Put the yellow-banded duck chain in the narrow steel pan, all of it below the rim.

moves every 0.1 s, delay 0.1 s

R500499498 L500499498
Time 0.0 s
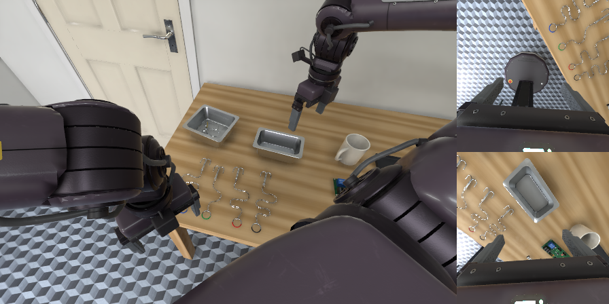C551 R558603364500600500580500561110e597512303 L473606286500600500580500561110e422499242

R500499499
R500500500501501501500
R501501502502503502500e505508501 L500500499
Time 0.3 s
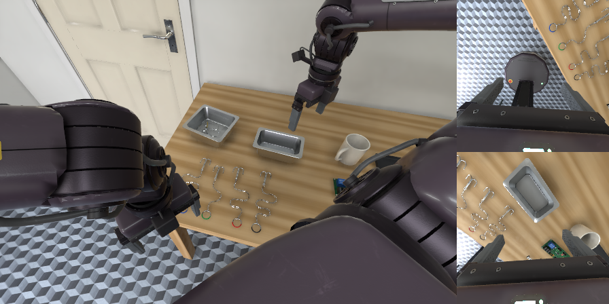C551 R558603364500600500580500561110e597512303 L473606285500600500580500561110e422499242

R502503504503505502500
R501505507504506503500e510517501
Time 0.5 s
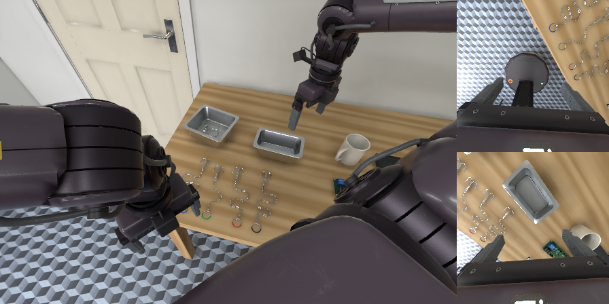C551 R558604365498600501581501559110e598513303 L473606286500600500580500561110e422499242

R499507509505507504500e513524502
R498508511506508505500e513527502
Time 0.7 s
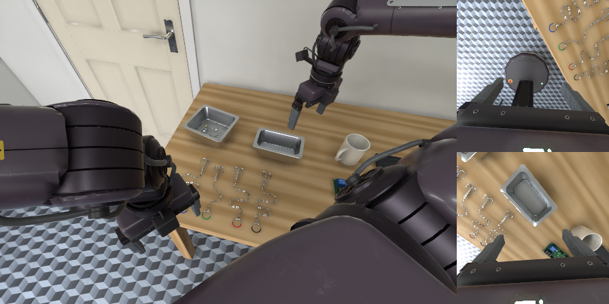C551 R559605366496600504583501555110e600516303 L473606286500600500580500561110e422499242

R495509512506509505500e511528503
R489510514506509506500e508531507
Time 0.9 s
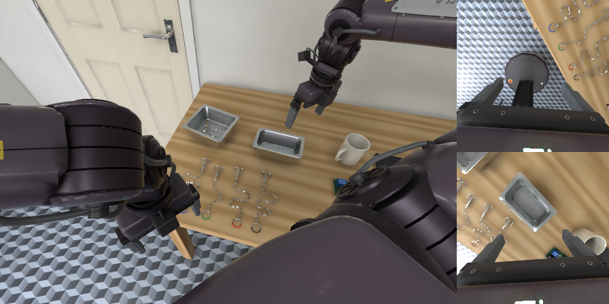C551 R558607369493599508587502550110e603522302 L473606286500600500580500561110e422499242

R484511515506508506500e506535510
R479510517506507506500e503535512
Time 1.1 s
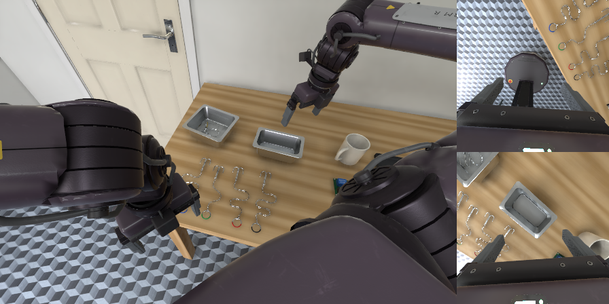C551 R556609373489599513590504544110e605529303 L473606286500600500580500561110e422499242

R474508517506506505500e498533515
R470504517506506505500e494531517
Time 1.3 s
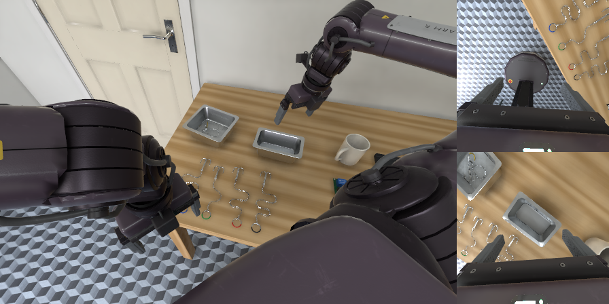C551 R551612377485597518592507539110e606536306 L473606286500600500580500561110e422499242

R467500517507505504500e492528518
R465497517507503504500e488523519
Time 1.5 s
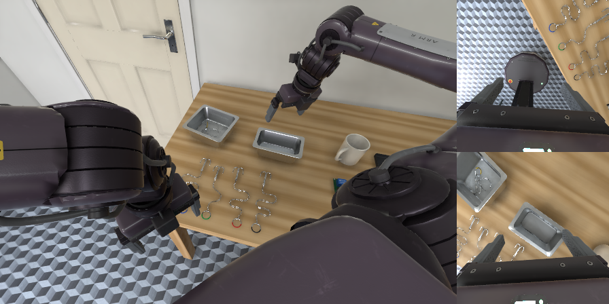C551 R545613381483596523593509535110e605543309 L473606286500600500580500561110e422499242

R465494516507502503500
R467492514507502502500
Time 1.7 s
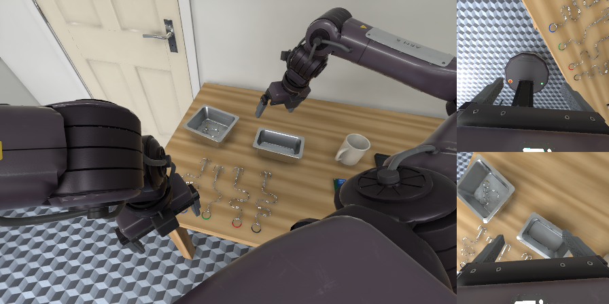C551 R537613385480594529594509533110e603548313 L473606285500600500580500561110e422499241

R470489512507502502500e485510516 Le501501502
R474488510506501501500e486505515
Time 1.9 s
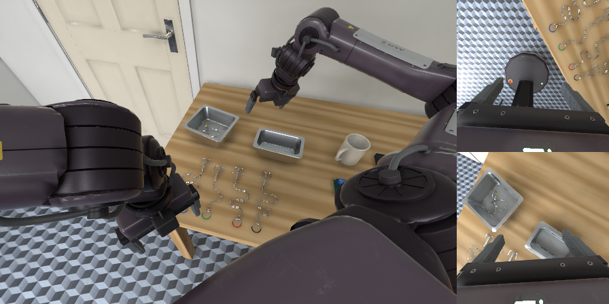C551 R530611389480592534594509532110e599552317 L473606285500600500580500561110e422499241

R478487508506500501500e488503512
R484492504504500501500e491503508
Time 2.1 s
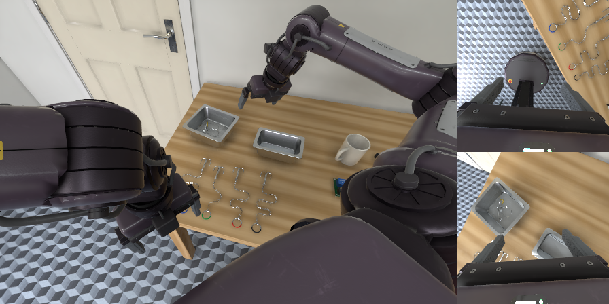C551 R524609391479590538595509531110e596553320 L473606285500600500580500561110e422499242

R491494502e494502506
R496496500501500500500
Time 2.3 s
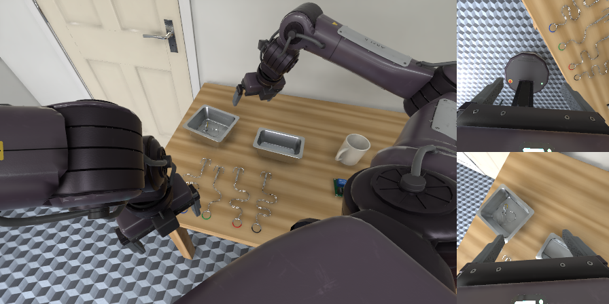C551 R520607393479589541594508532110e595554322 L473606285500600500580500561110e422499242

R499498499
hold
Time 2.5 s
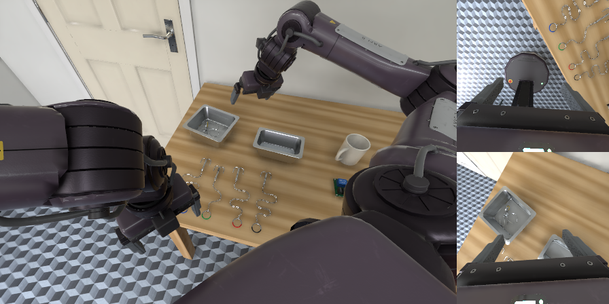C551 R519606393478588541594508532110e594554323 L473606285500600500580500561110e422499242

hold
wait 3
R500498497
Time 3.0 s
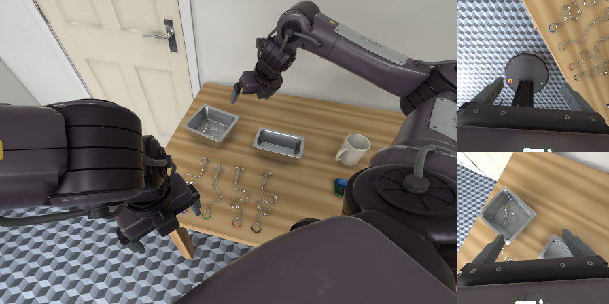C551 R519606393478588541594508532110e594554323 L473606285500600500580500561110e422499242

hold
hold
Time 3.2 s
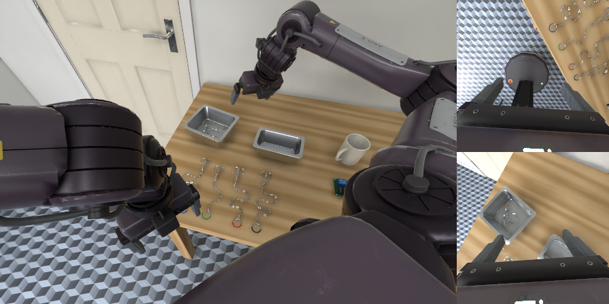C551 R519606393478588541594508532110e594554322 L473606285500600500580500561110e422499241

hold
R489506502499503500460
R478514506498506500460
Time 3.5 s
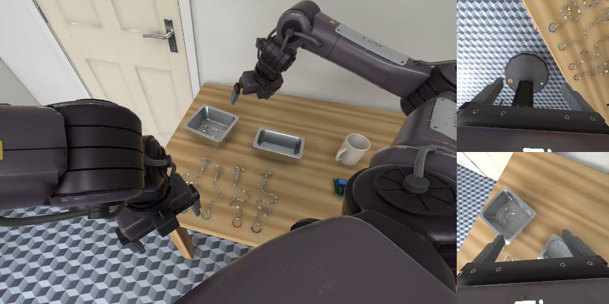C551 R519606393478588541594508532110e594553322 L473606285500600500580500561110e422499242

R469520510498507500460
R464522512498508500500
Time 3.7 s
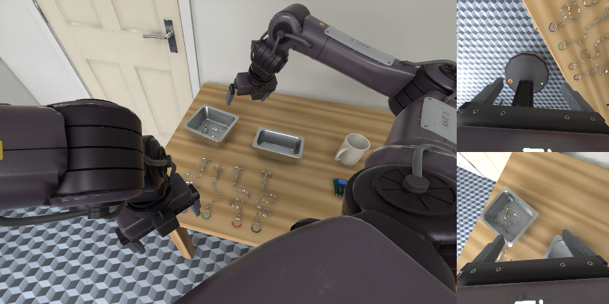C551 R514609394480589541596509527110e589556327 L473606286500600500580500561110e422499242

R462523511497509500500
R462523511497509500460
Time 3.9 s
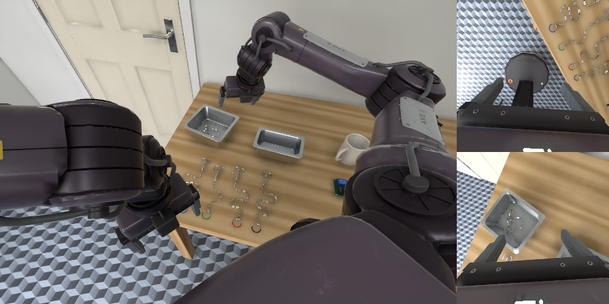C551 R507615397483590540597509521098e581559331 L473606285500600500580500561110e422499241

R464524511498509500460
R465525511498509500460 L500499498
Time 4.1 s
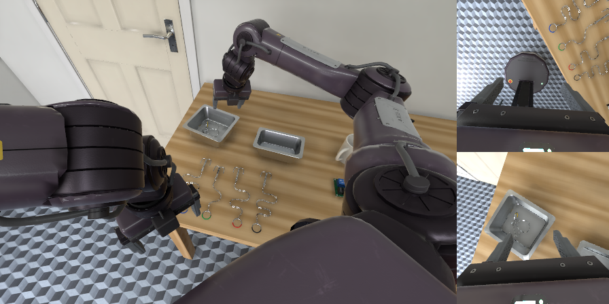C551 R498620400486591538599510514069e571562335 L473606285500600500580500561110e423499241

R467527512497508500466
R469528513497508500500
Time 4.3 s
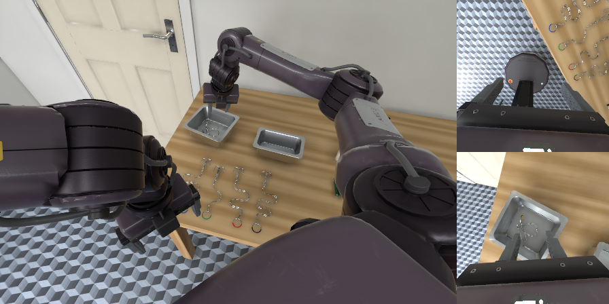C551 R491626403488592537599510507040e561565338 L474606285500600500580500561110e423499241

R479526511498507500500
R488521508499505500500
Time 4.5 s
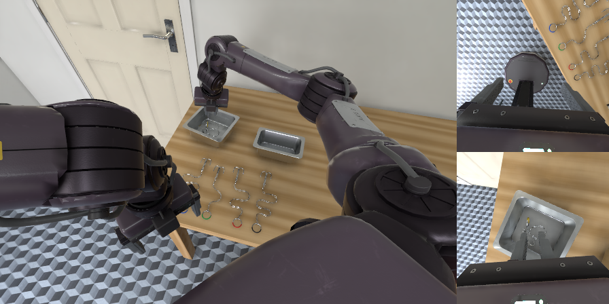C551 R484633406491593535600510501021e551567339 L474606285500600500580500561110e423499241

R496511504500503500500
hold
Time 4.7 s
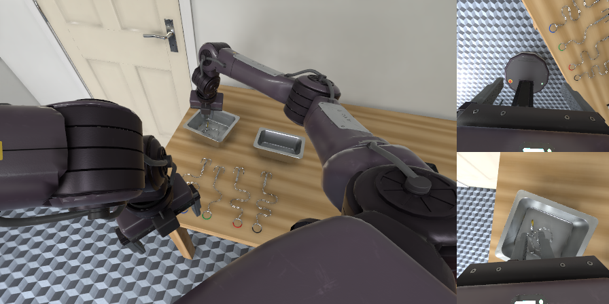C551 R481638408493594534600509496021e545568339 L474606285500600500580500561110e423499241

hold
hold
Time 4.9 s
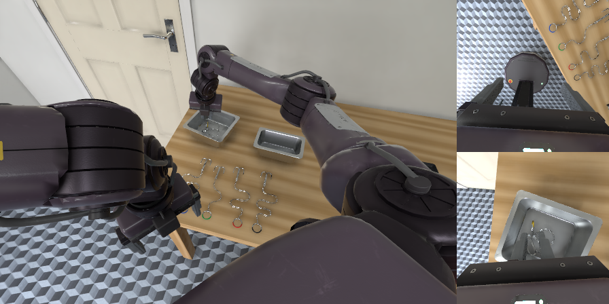C551 R480639408493594534599509495021e544569339 L474606285500600500580500561110e423499241

R498514504
R497529510e483506497
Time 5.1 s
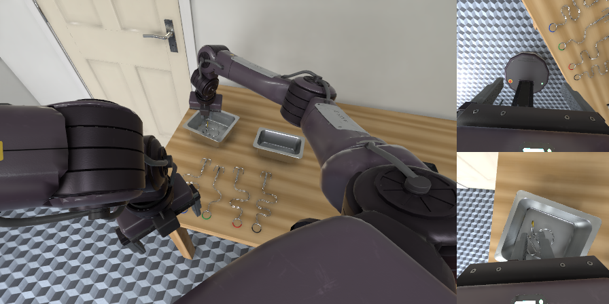C551 R480639409493594534599509496021e544569339 L474606285500600500580500561110e423499241

R498531510e480506497
R498524509
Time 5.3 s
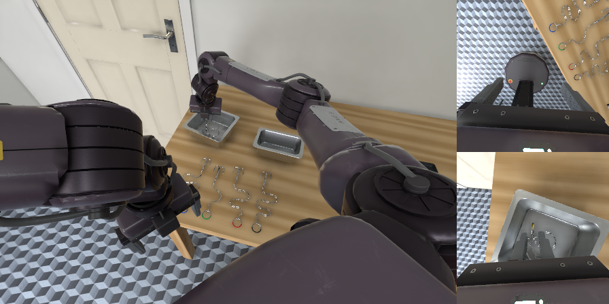C551 R480646411493594534599509496021e541570339 L474606285500600500580500561110e423499242

R499518505
R499512502
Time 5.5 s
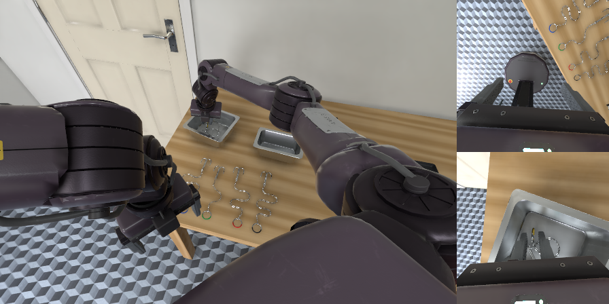C551 R479652413493594534599509495021e537571338 L474606285500600500580500561110e423499241

R500505501
R500500499
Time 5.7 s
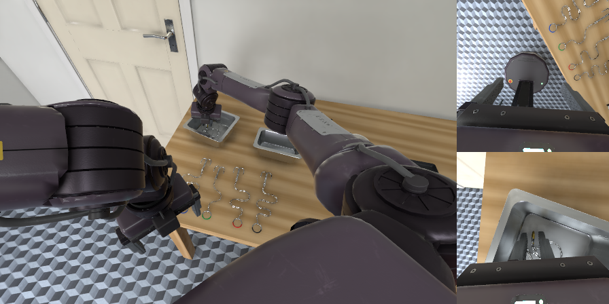C551 R479655414493594534599509496021e535573337 L474606285500600500580500561110e423499241

hold
R500499498500500501479
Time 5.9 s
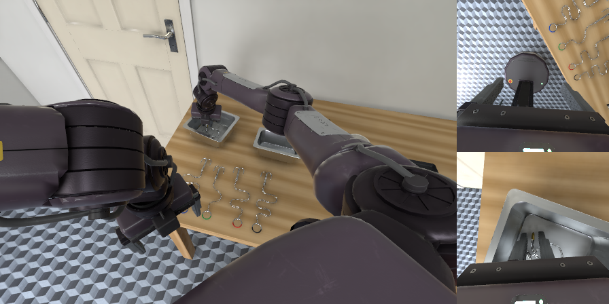C551 R479655415493594534599509496021e534573337 L474606285500600500580500561110e423499241

hold
hold
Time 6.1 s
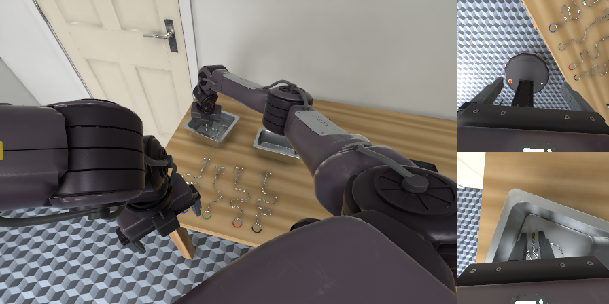C551 R479656415492594534599510496021e534573337 L474606285500600500580500561110e423499241

hold
hold
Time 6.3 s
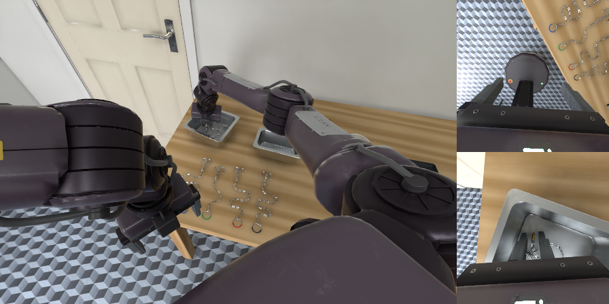C551 R479656415492594534599510496021e534573337 L474606285500600500580500561110e423499241

hold
hold
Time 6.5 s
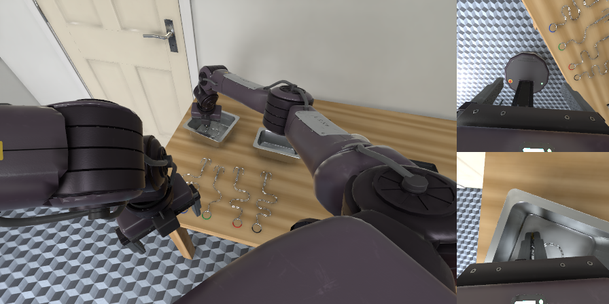C551 R479656415492594534599510496003e534573337 L474606285500600500580500561110e423499241

hold
hold
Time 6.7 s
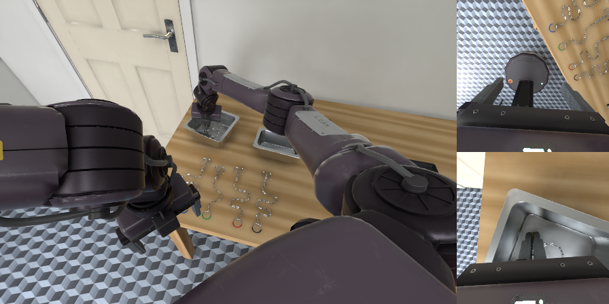C551 R479656415492594534599510496003e534573337 L474606285500600500580500561110e423499241

hold
R501497497
hold
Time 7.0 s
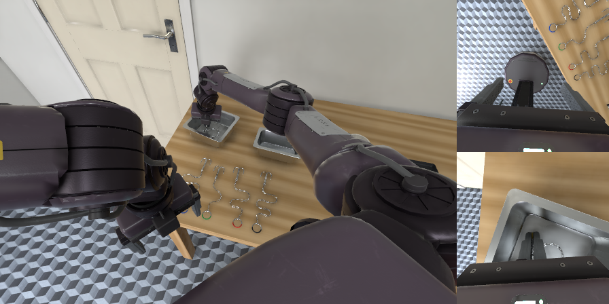C551 R479656415492594534599510496003e534573337 L474606285500600500580500561110e423499241

hold
R500499498
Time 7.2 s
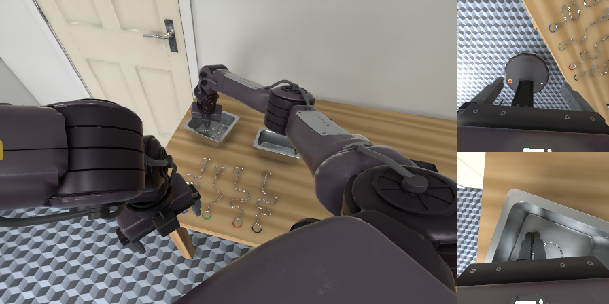C551 R479655415492594534599510496003e535573337 L474606285500600500580500561110e423499241

hold
R500496498
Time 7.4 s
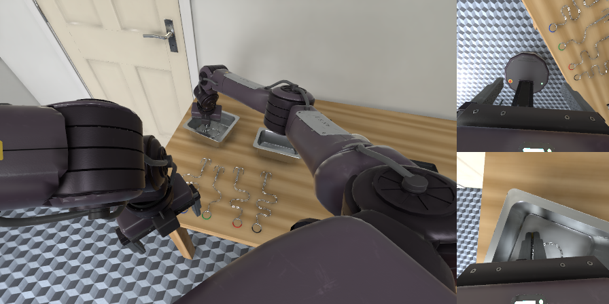C551 R479655415492594534599510496003e535573337 L474606285500600500580500561110e423499241

R500484497
R500470496501500501500
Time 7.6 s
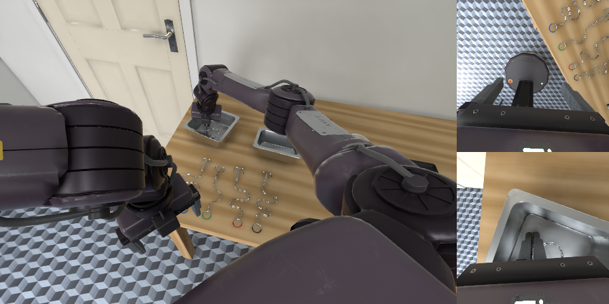C551 R479654414492594534599510496003e535573337 L474606285500600500580500561110e423499241

R500459496503500502500
R501453496506500502500
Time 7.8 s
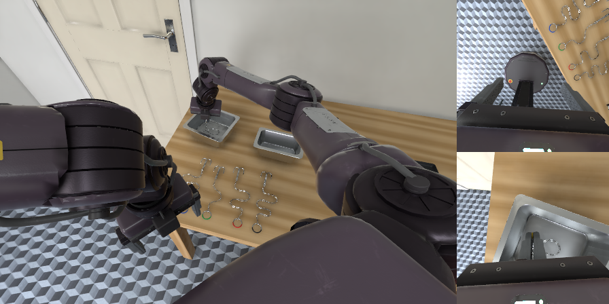C551 R479647414491593536599511496003e538571338 L474606285500600500580500561110e423499241

R500450495507499503500
R500449495507498503500e519484503
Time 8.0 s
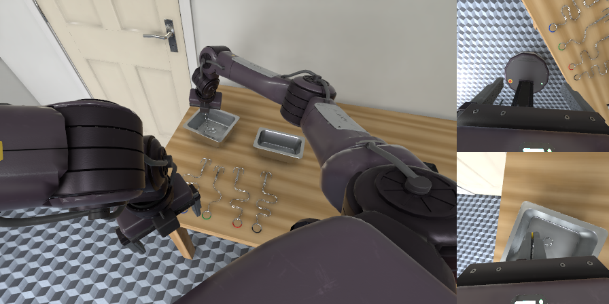C551 R479636414489591540599513497003e544568339 L474606285500600500580500561110e423499241

R500449496508497502500
R499450497508497503500
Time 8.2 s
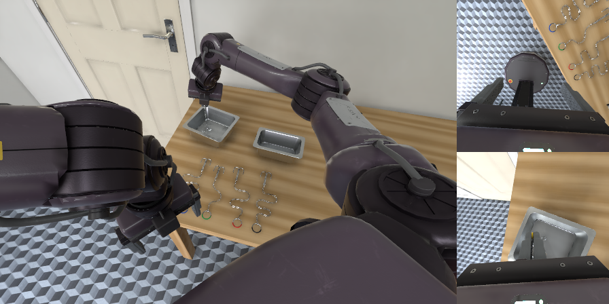C551 R479624413486588545599516499003e550565339 L474606285500600500580500561110e423499241

R499450497507497503500
R500450496507497503500
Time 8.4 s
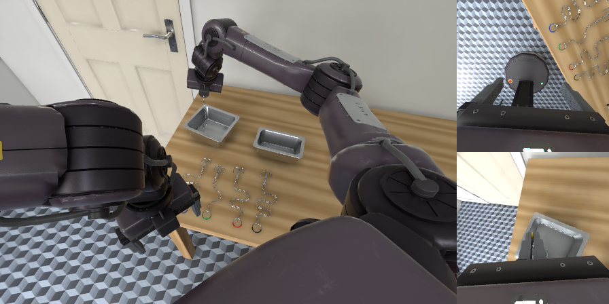C551 R479614413483585550598518503003e554562340 L474606285500600500580500561110e423499241

R500450496507497503500
R500450496507498503500
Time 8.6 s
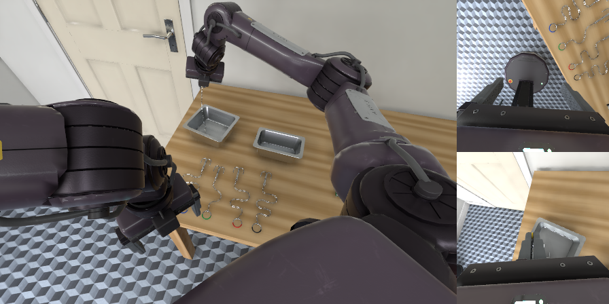C551 R479603412480581554598520506003e557559339 L474606285500600500580500561110e423499241

R503450495507497504500
R507451493507497504500e516487498
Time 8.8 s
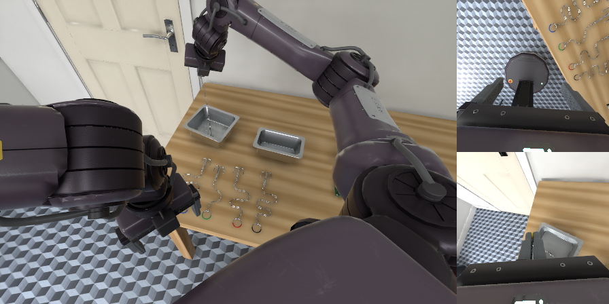C551 R479591411476578558597523509003e559557339 L474606285500600500580500561110e423499241

R512456491507497504500e521487496
R516462489507497504500e522493492
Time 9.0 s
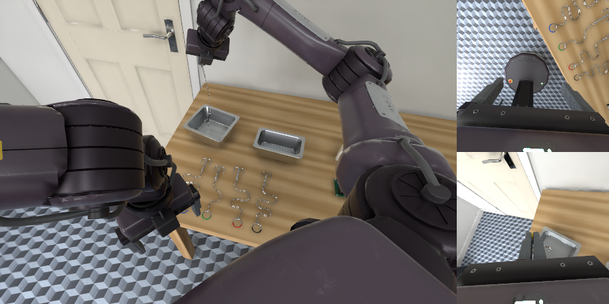C551 R481581410473574562596525513003e563554339 L474606285500600500580500561110e423499241

R521471488504497503500e523497492
R525480488501497501500e524493492
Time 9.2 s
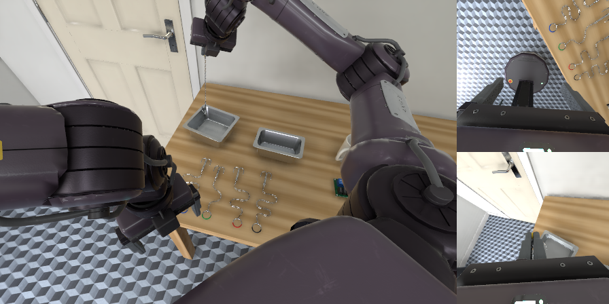C551 R485573408469570565595527516003e569552337 L474606285500600500580500561110e423499241

R529489487501497500500e530492487
R533496484
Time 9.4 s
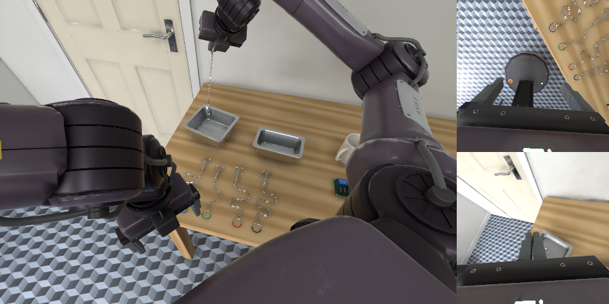C551 R491570405467569564594528519003e574551335 L473605285500600500580500561110e423499241

R539499482500497501500
R542499481499497501500
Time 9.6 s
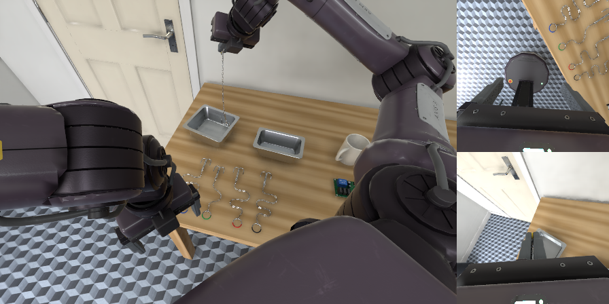C551 R499570402466569564594528520003e582550331 L473606285500600500580500561110e423499241

R543499481499497502500
R543500481500497501500
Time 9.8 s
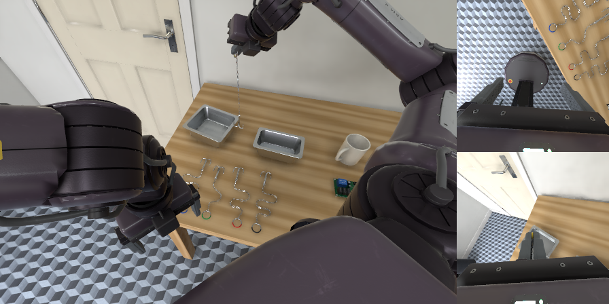C551 R509570398464569563593529522003e591550324 L473606285500600500580500561110e422499241

R543499481500497501500
R542499480500496501500
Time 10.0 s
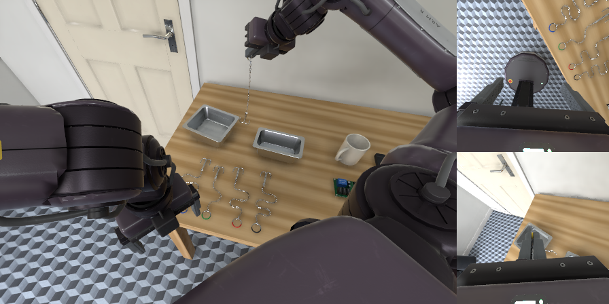C551 R519570394462568562592529524003e600549316 L473606285500600500580500561110e422499241

R539498482500497501500
R536499484500497501500
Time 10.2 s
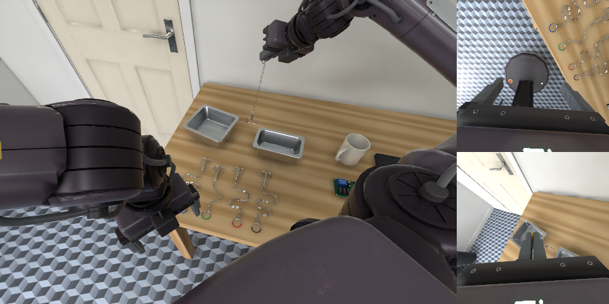C551 R528570390460568562591530527003e608547305 L473606286500600500580500561110e422499242

R531499486500497501500
R526499488500497500500
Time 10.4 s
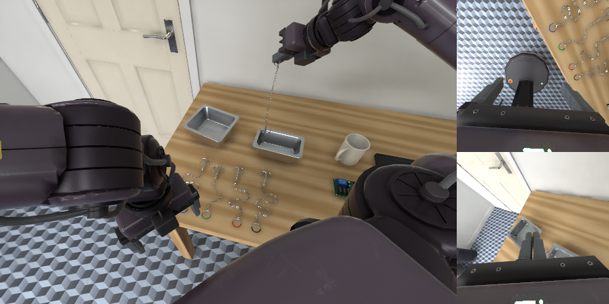C551 R536570387458567561591531529003e613546296 L473606286500600500580500561110e422499242

R522499490501498500500
R518499491501498500500
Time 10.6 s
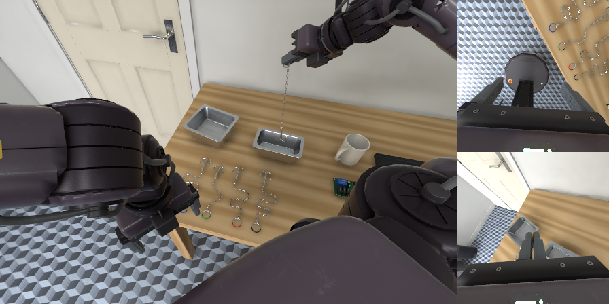C551 R541570385456567560590531531003e615545290 L473606286500600500580500561110e422499242

R513499493
R509499495
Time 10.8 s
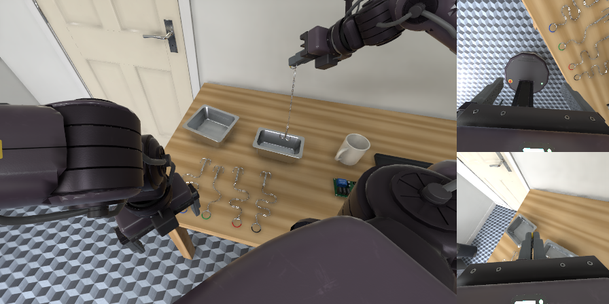C551 R545570384456567560590531532003e617545285 L473606286500600500580500561110e422499242

R505499497
hold
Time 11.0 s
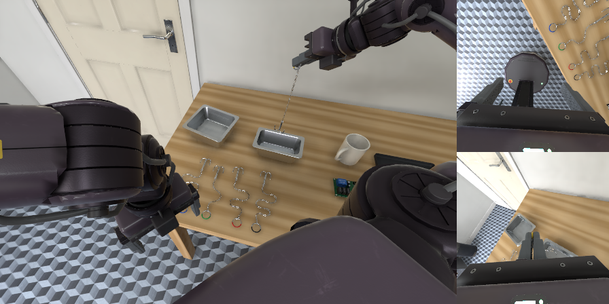C551 R547570383456567560589531532003e617545283 L473606286500600500580500561110e422499242

R500499498
hold
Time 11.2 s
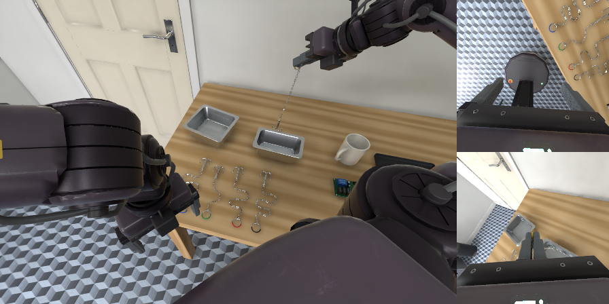C551 R547570383456567560589531532003e617545282 L473606286500600500580500561110e422499242

hold
hold
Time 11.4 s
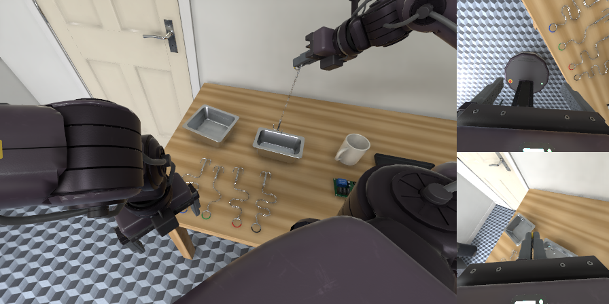C551 R547570383456567560590531532003e617545282 L473606286500600500580500561110e422499242

hold
hold
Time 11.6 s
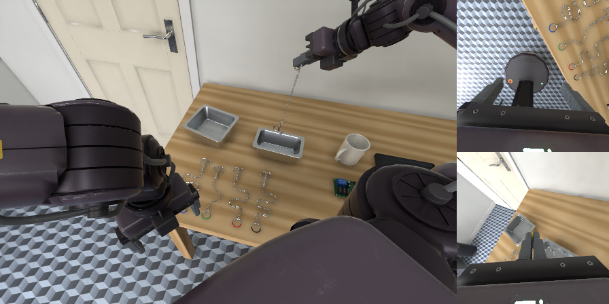C551 R547570383456567560590531532003e617545282 L473606286500600500580500561110e422499242

hold
hold
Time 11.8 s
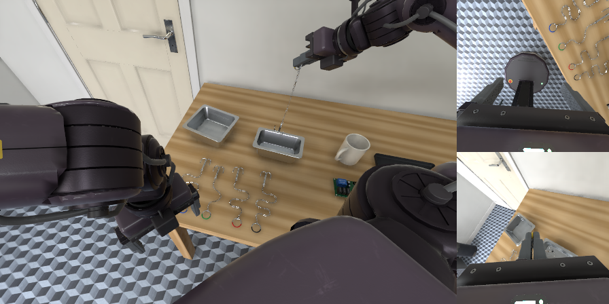C551 R547570383456567560590531532003e617545282 L473606286500600500580500561110e422499242

hold
hold
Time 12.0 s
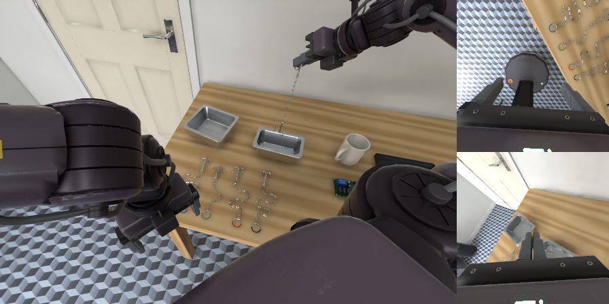C551 R547570383456567560590531532003e617545282 L473606286500600500580500561110e422499242

hold
hold
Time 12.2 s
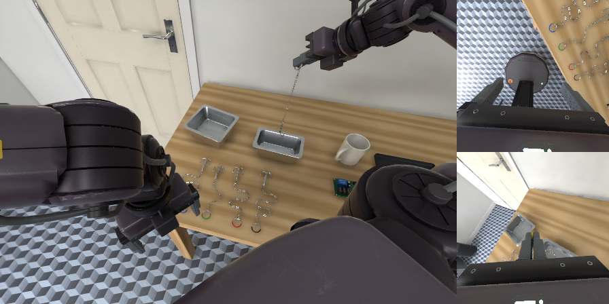C551 R547570383456567560590531532003e617545282 L473606286500600500580500561110e422499242

hold
hold
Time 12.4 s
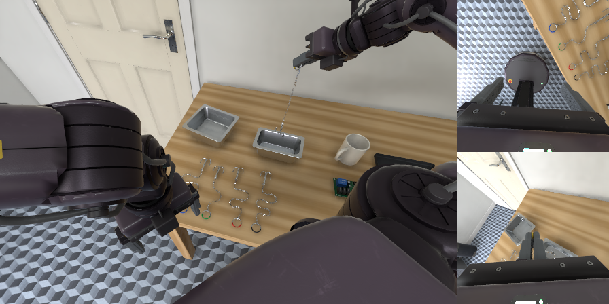C551 R547570383456567560590531532003e617545282 L473606286500600500580500561110e422499242

hold
hold
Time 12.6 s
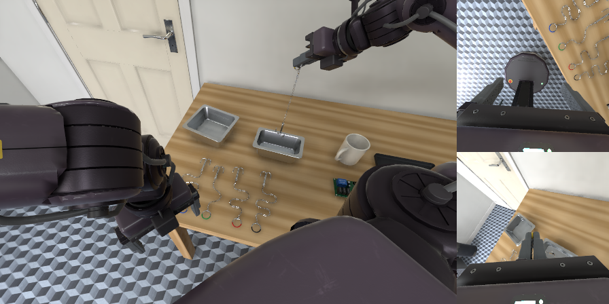C551 R547570383456567560590531532003e617545282 L473606286500600500580500561110e422499242

hold
hold
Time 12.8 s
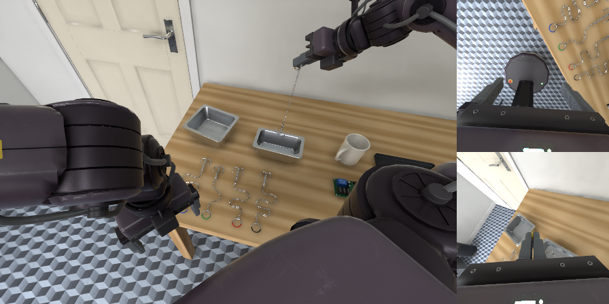C551 R547570383456567560590531532003e617545282 L473606286500600500580500561110e422499242

hold
hold
hold
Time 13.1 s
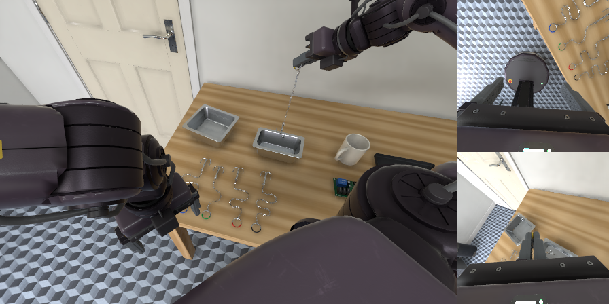C551 R547570383456567560590531532003e617545282 L473606286500600500580500561110e422499242

hold
hold
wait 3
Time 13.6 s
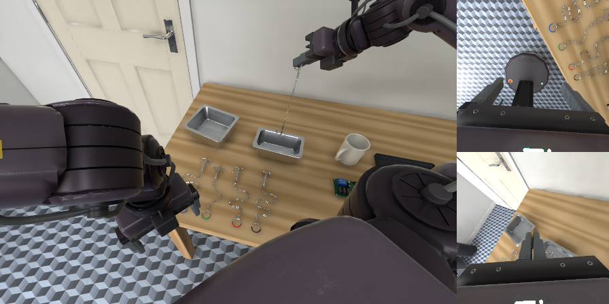C551 R547570383456567560590531532003e617545282 L473606286500600500580500561110e422499242

R499511498
R500524498499500500500e501504497
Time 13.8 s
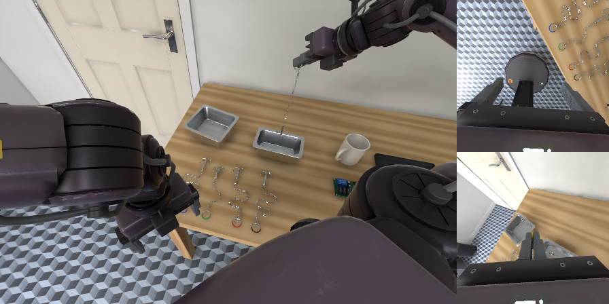C551 R547570383456567560590531532003e617545282 L473606286500600500580500561110e422499242

R500533498497500498500
R500538499495500496500
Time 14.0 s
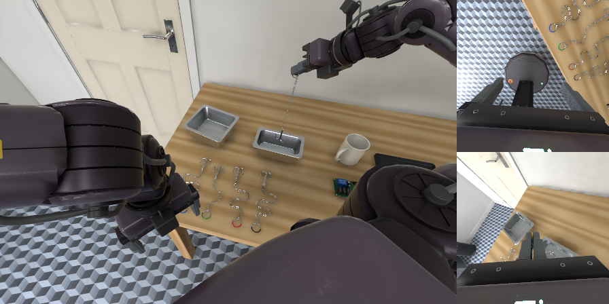C551 R547577383456568559590531532003e618546281 L473606286500600500580500561110e422499242

R500541498493500494500
R501541497491500493500
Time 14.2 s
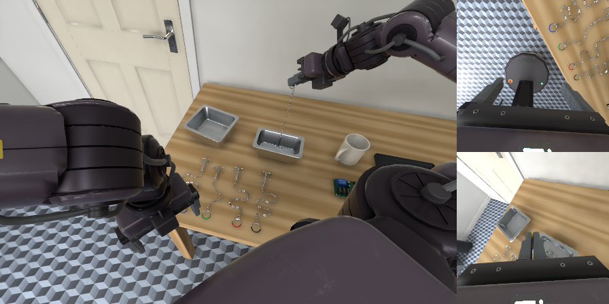C551 R547587383458572555591529531003e617545282 L473606286500600500580500561110e422499242

R501541496491500493500
R501541496491500494500
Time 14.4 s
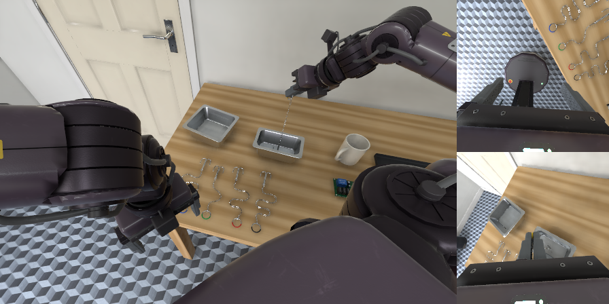C551 R547596383462578550592526529003e616544286 L473606286500600500580500561110e422499242

R500540495492500494500
R501541494492500493500
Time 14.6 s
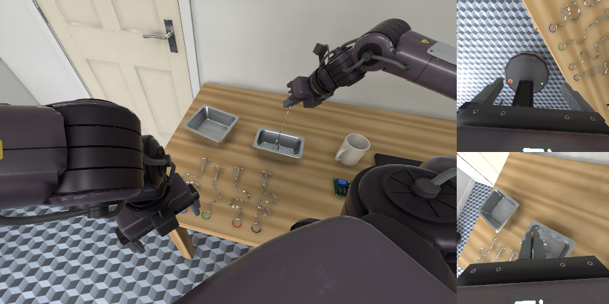C551 R547606382466583544593524527003e615544290 L473606286500600500580500561110e422499242

R501541494491500493500
R502540495491500493500
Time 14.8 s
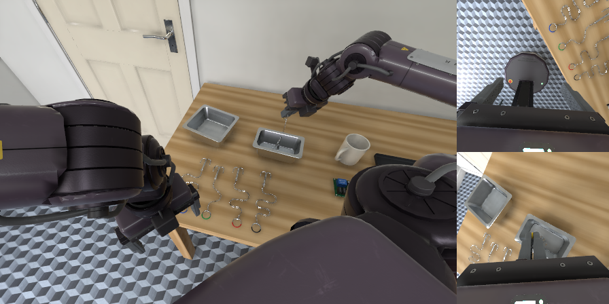C551 R547615381471587539594520526003e613544294 L473606286500600500580500561110e422499242

R501540495492500493500
R501541494492500494500
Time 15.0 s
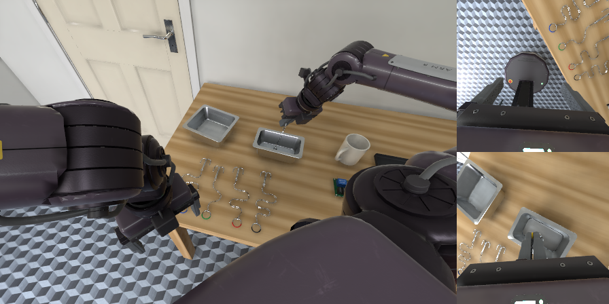C551 R548624380475591532595517525003e611545300 L473606286500600500580500561110e422499242

R501540495492500494500
R501539496493500495500
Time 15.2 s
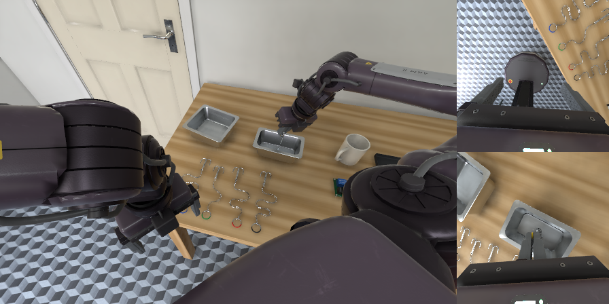C551 R548634379480594526596514524003e609546305 L473606286500600500580500561110e422499242

R501535497
R501530497
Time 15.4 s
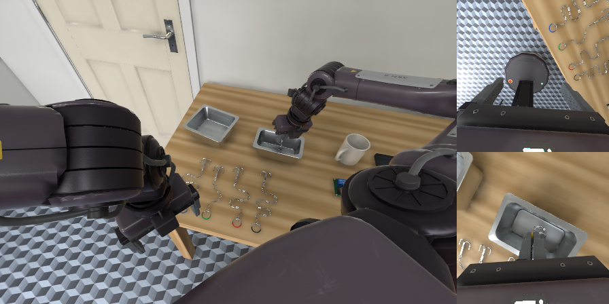C551 R548643379483596522597512523003e605549309 L473606286500600500580500561110e422499241

R500522497
R500514498
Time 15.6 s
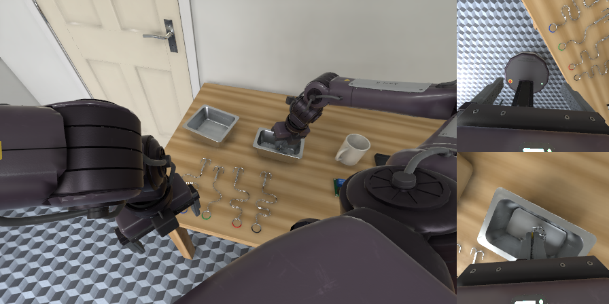C551 R548649378483596522597512523003e604550311 L473606285500600500580500561110e422499241

R500507499
R499501499500500499500
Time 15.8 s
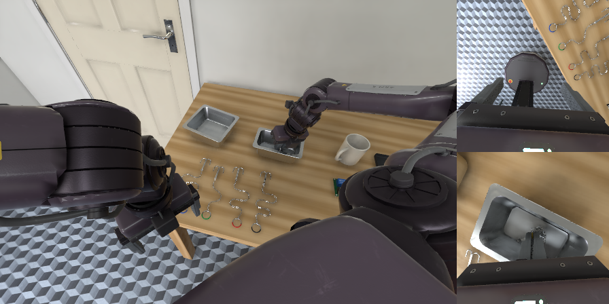C551 R548652379483596522597512523003e603551312 L473606285500600500580500561110e422499242

hold
hold
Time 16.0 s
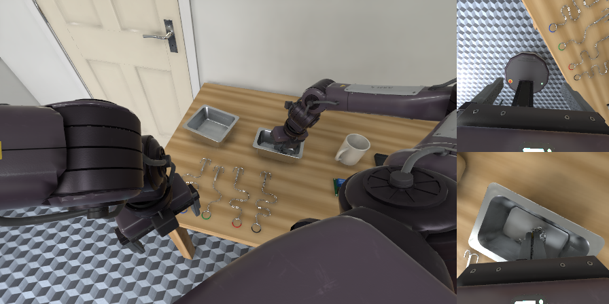C551 R548652379483596522597511523003e603551313 L473606286500600500580500561110e422499241

R500499498
hold
R501499499500500500517
hold
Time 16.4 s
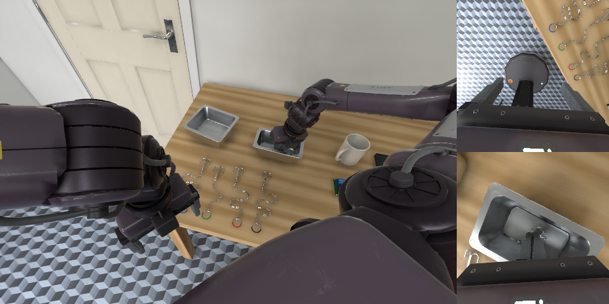C551 R548652378483596522597511523003e603551313 L473606286500600500580500561110e422499242

hold
hold
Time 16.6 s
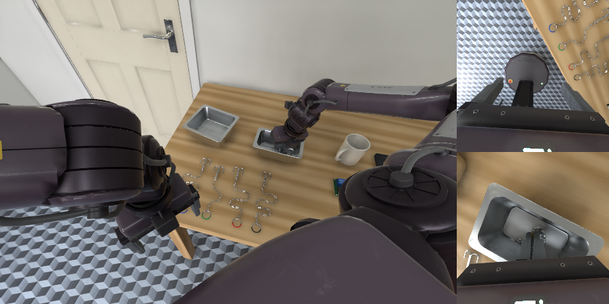C551 R548652379483596522597511523003e603551313 L473606286500600500580500561110e422499242

hold
hold
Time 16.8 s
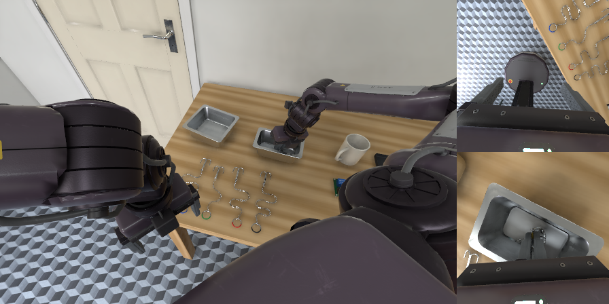C551 R548652379483596522597511523011e603551313 L473606286500600500580500561110e422499242

hold
hold
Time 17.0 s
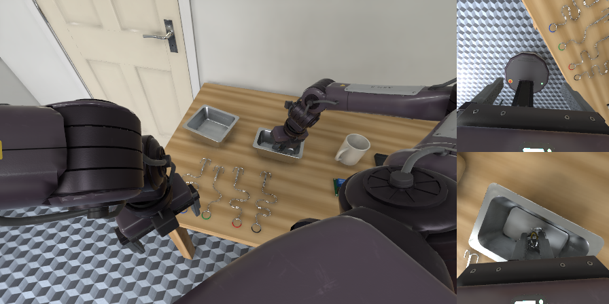C551 R548652379483596522597511523020e603551313 L473606286500600500580500561110e422499242

R500492498
R501479497
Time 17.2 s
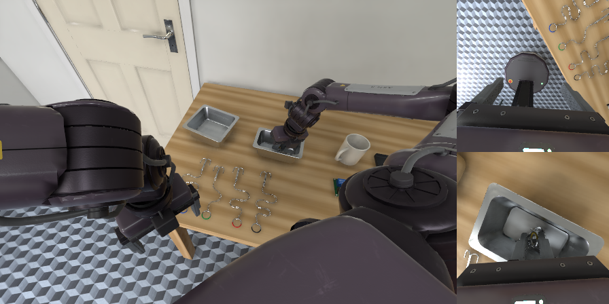C551 R548652379483596522597511523020e603551313 L473606286500600500580500561110e422499242

R502467495
R503458493
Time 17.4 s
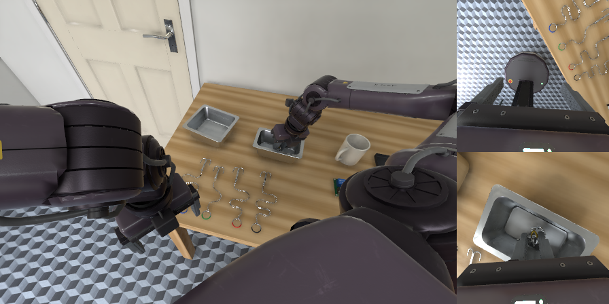C551 R548648378483596522597511523020e604550311 L473606285500600500580500561110e422499241

R504454492e509495487
R506454492e508498487
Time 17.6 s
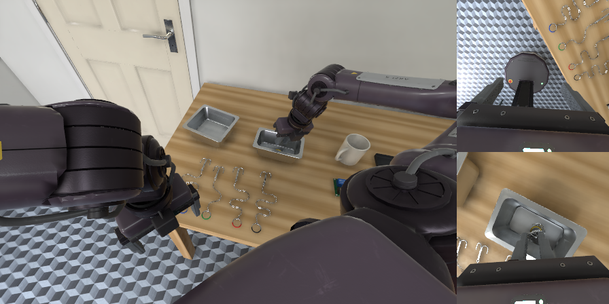C551 R549639377483596522597511523020e606548308 L473606285500600500580500561110e422499241

R505460492
R504468493
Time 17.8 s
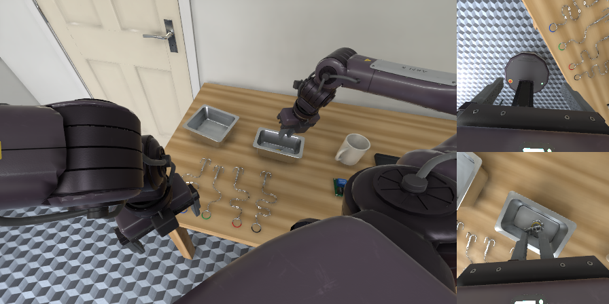C551 R550629376483596522597511523020e609547305 L473606286500600500580500561110e422499242

R503479495
R501491497
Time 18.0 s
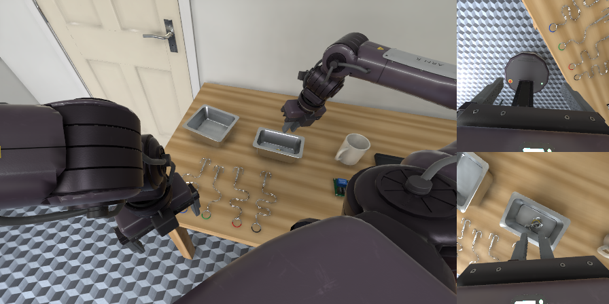C551 R551622374483596522597511523020e610546302 L473605286500600500580500561110e422499242

hold
hold
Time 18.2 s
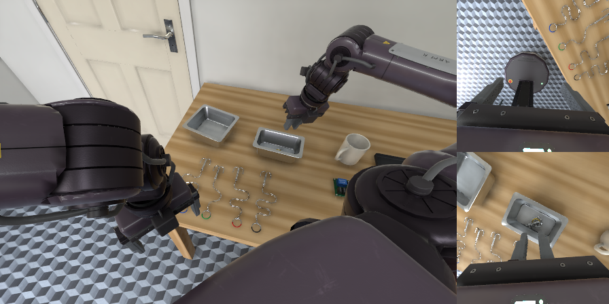C551 R552620374483596522597511523020e610546302 L473605286500600500580500561110e422499242

hold
R500499498
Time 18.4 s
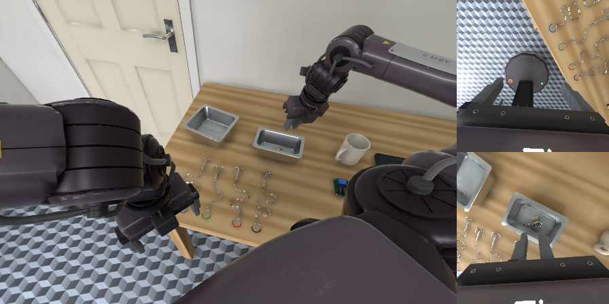C551 R552620374483596522597511523020e610546302 L473605286500600500580500561110e422499241

hold
hold
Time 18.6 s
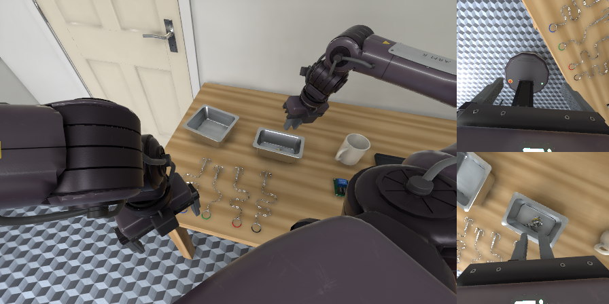C551 R552620374483596522597511523020e610546302 L473605286500600500580500561110e422499241

hold
hold
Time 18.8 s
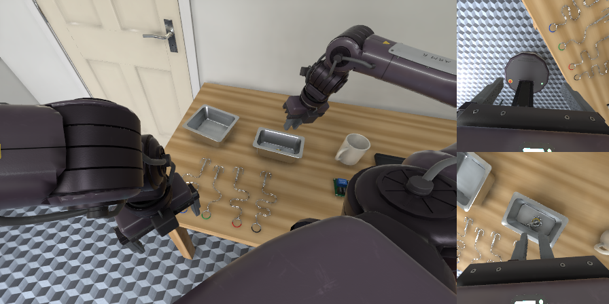C551 R552620374483596522597511523020e610546302 L473605286500600500580500561110e422499242

hold
hold
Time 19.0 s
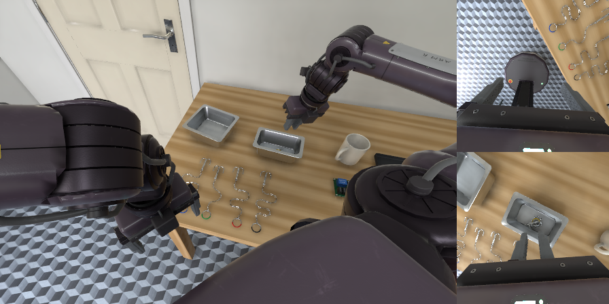C551 R552620374483596522597511523020e610546302 L473605286500600500580500561110e422499241

done
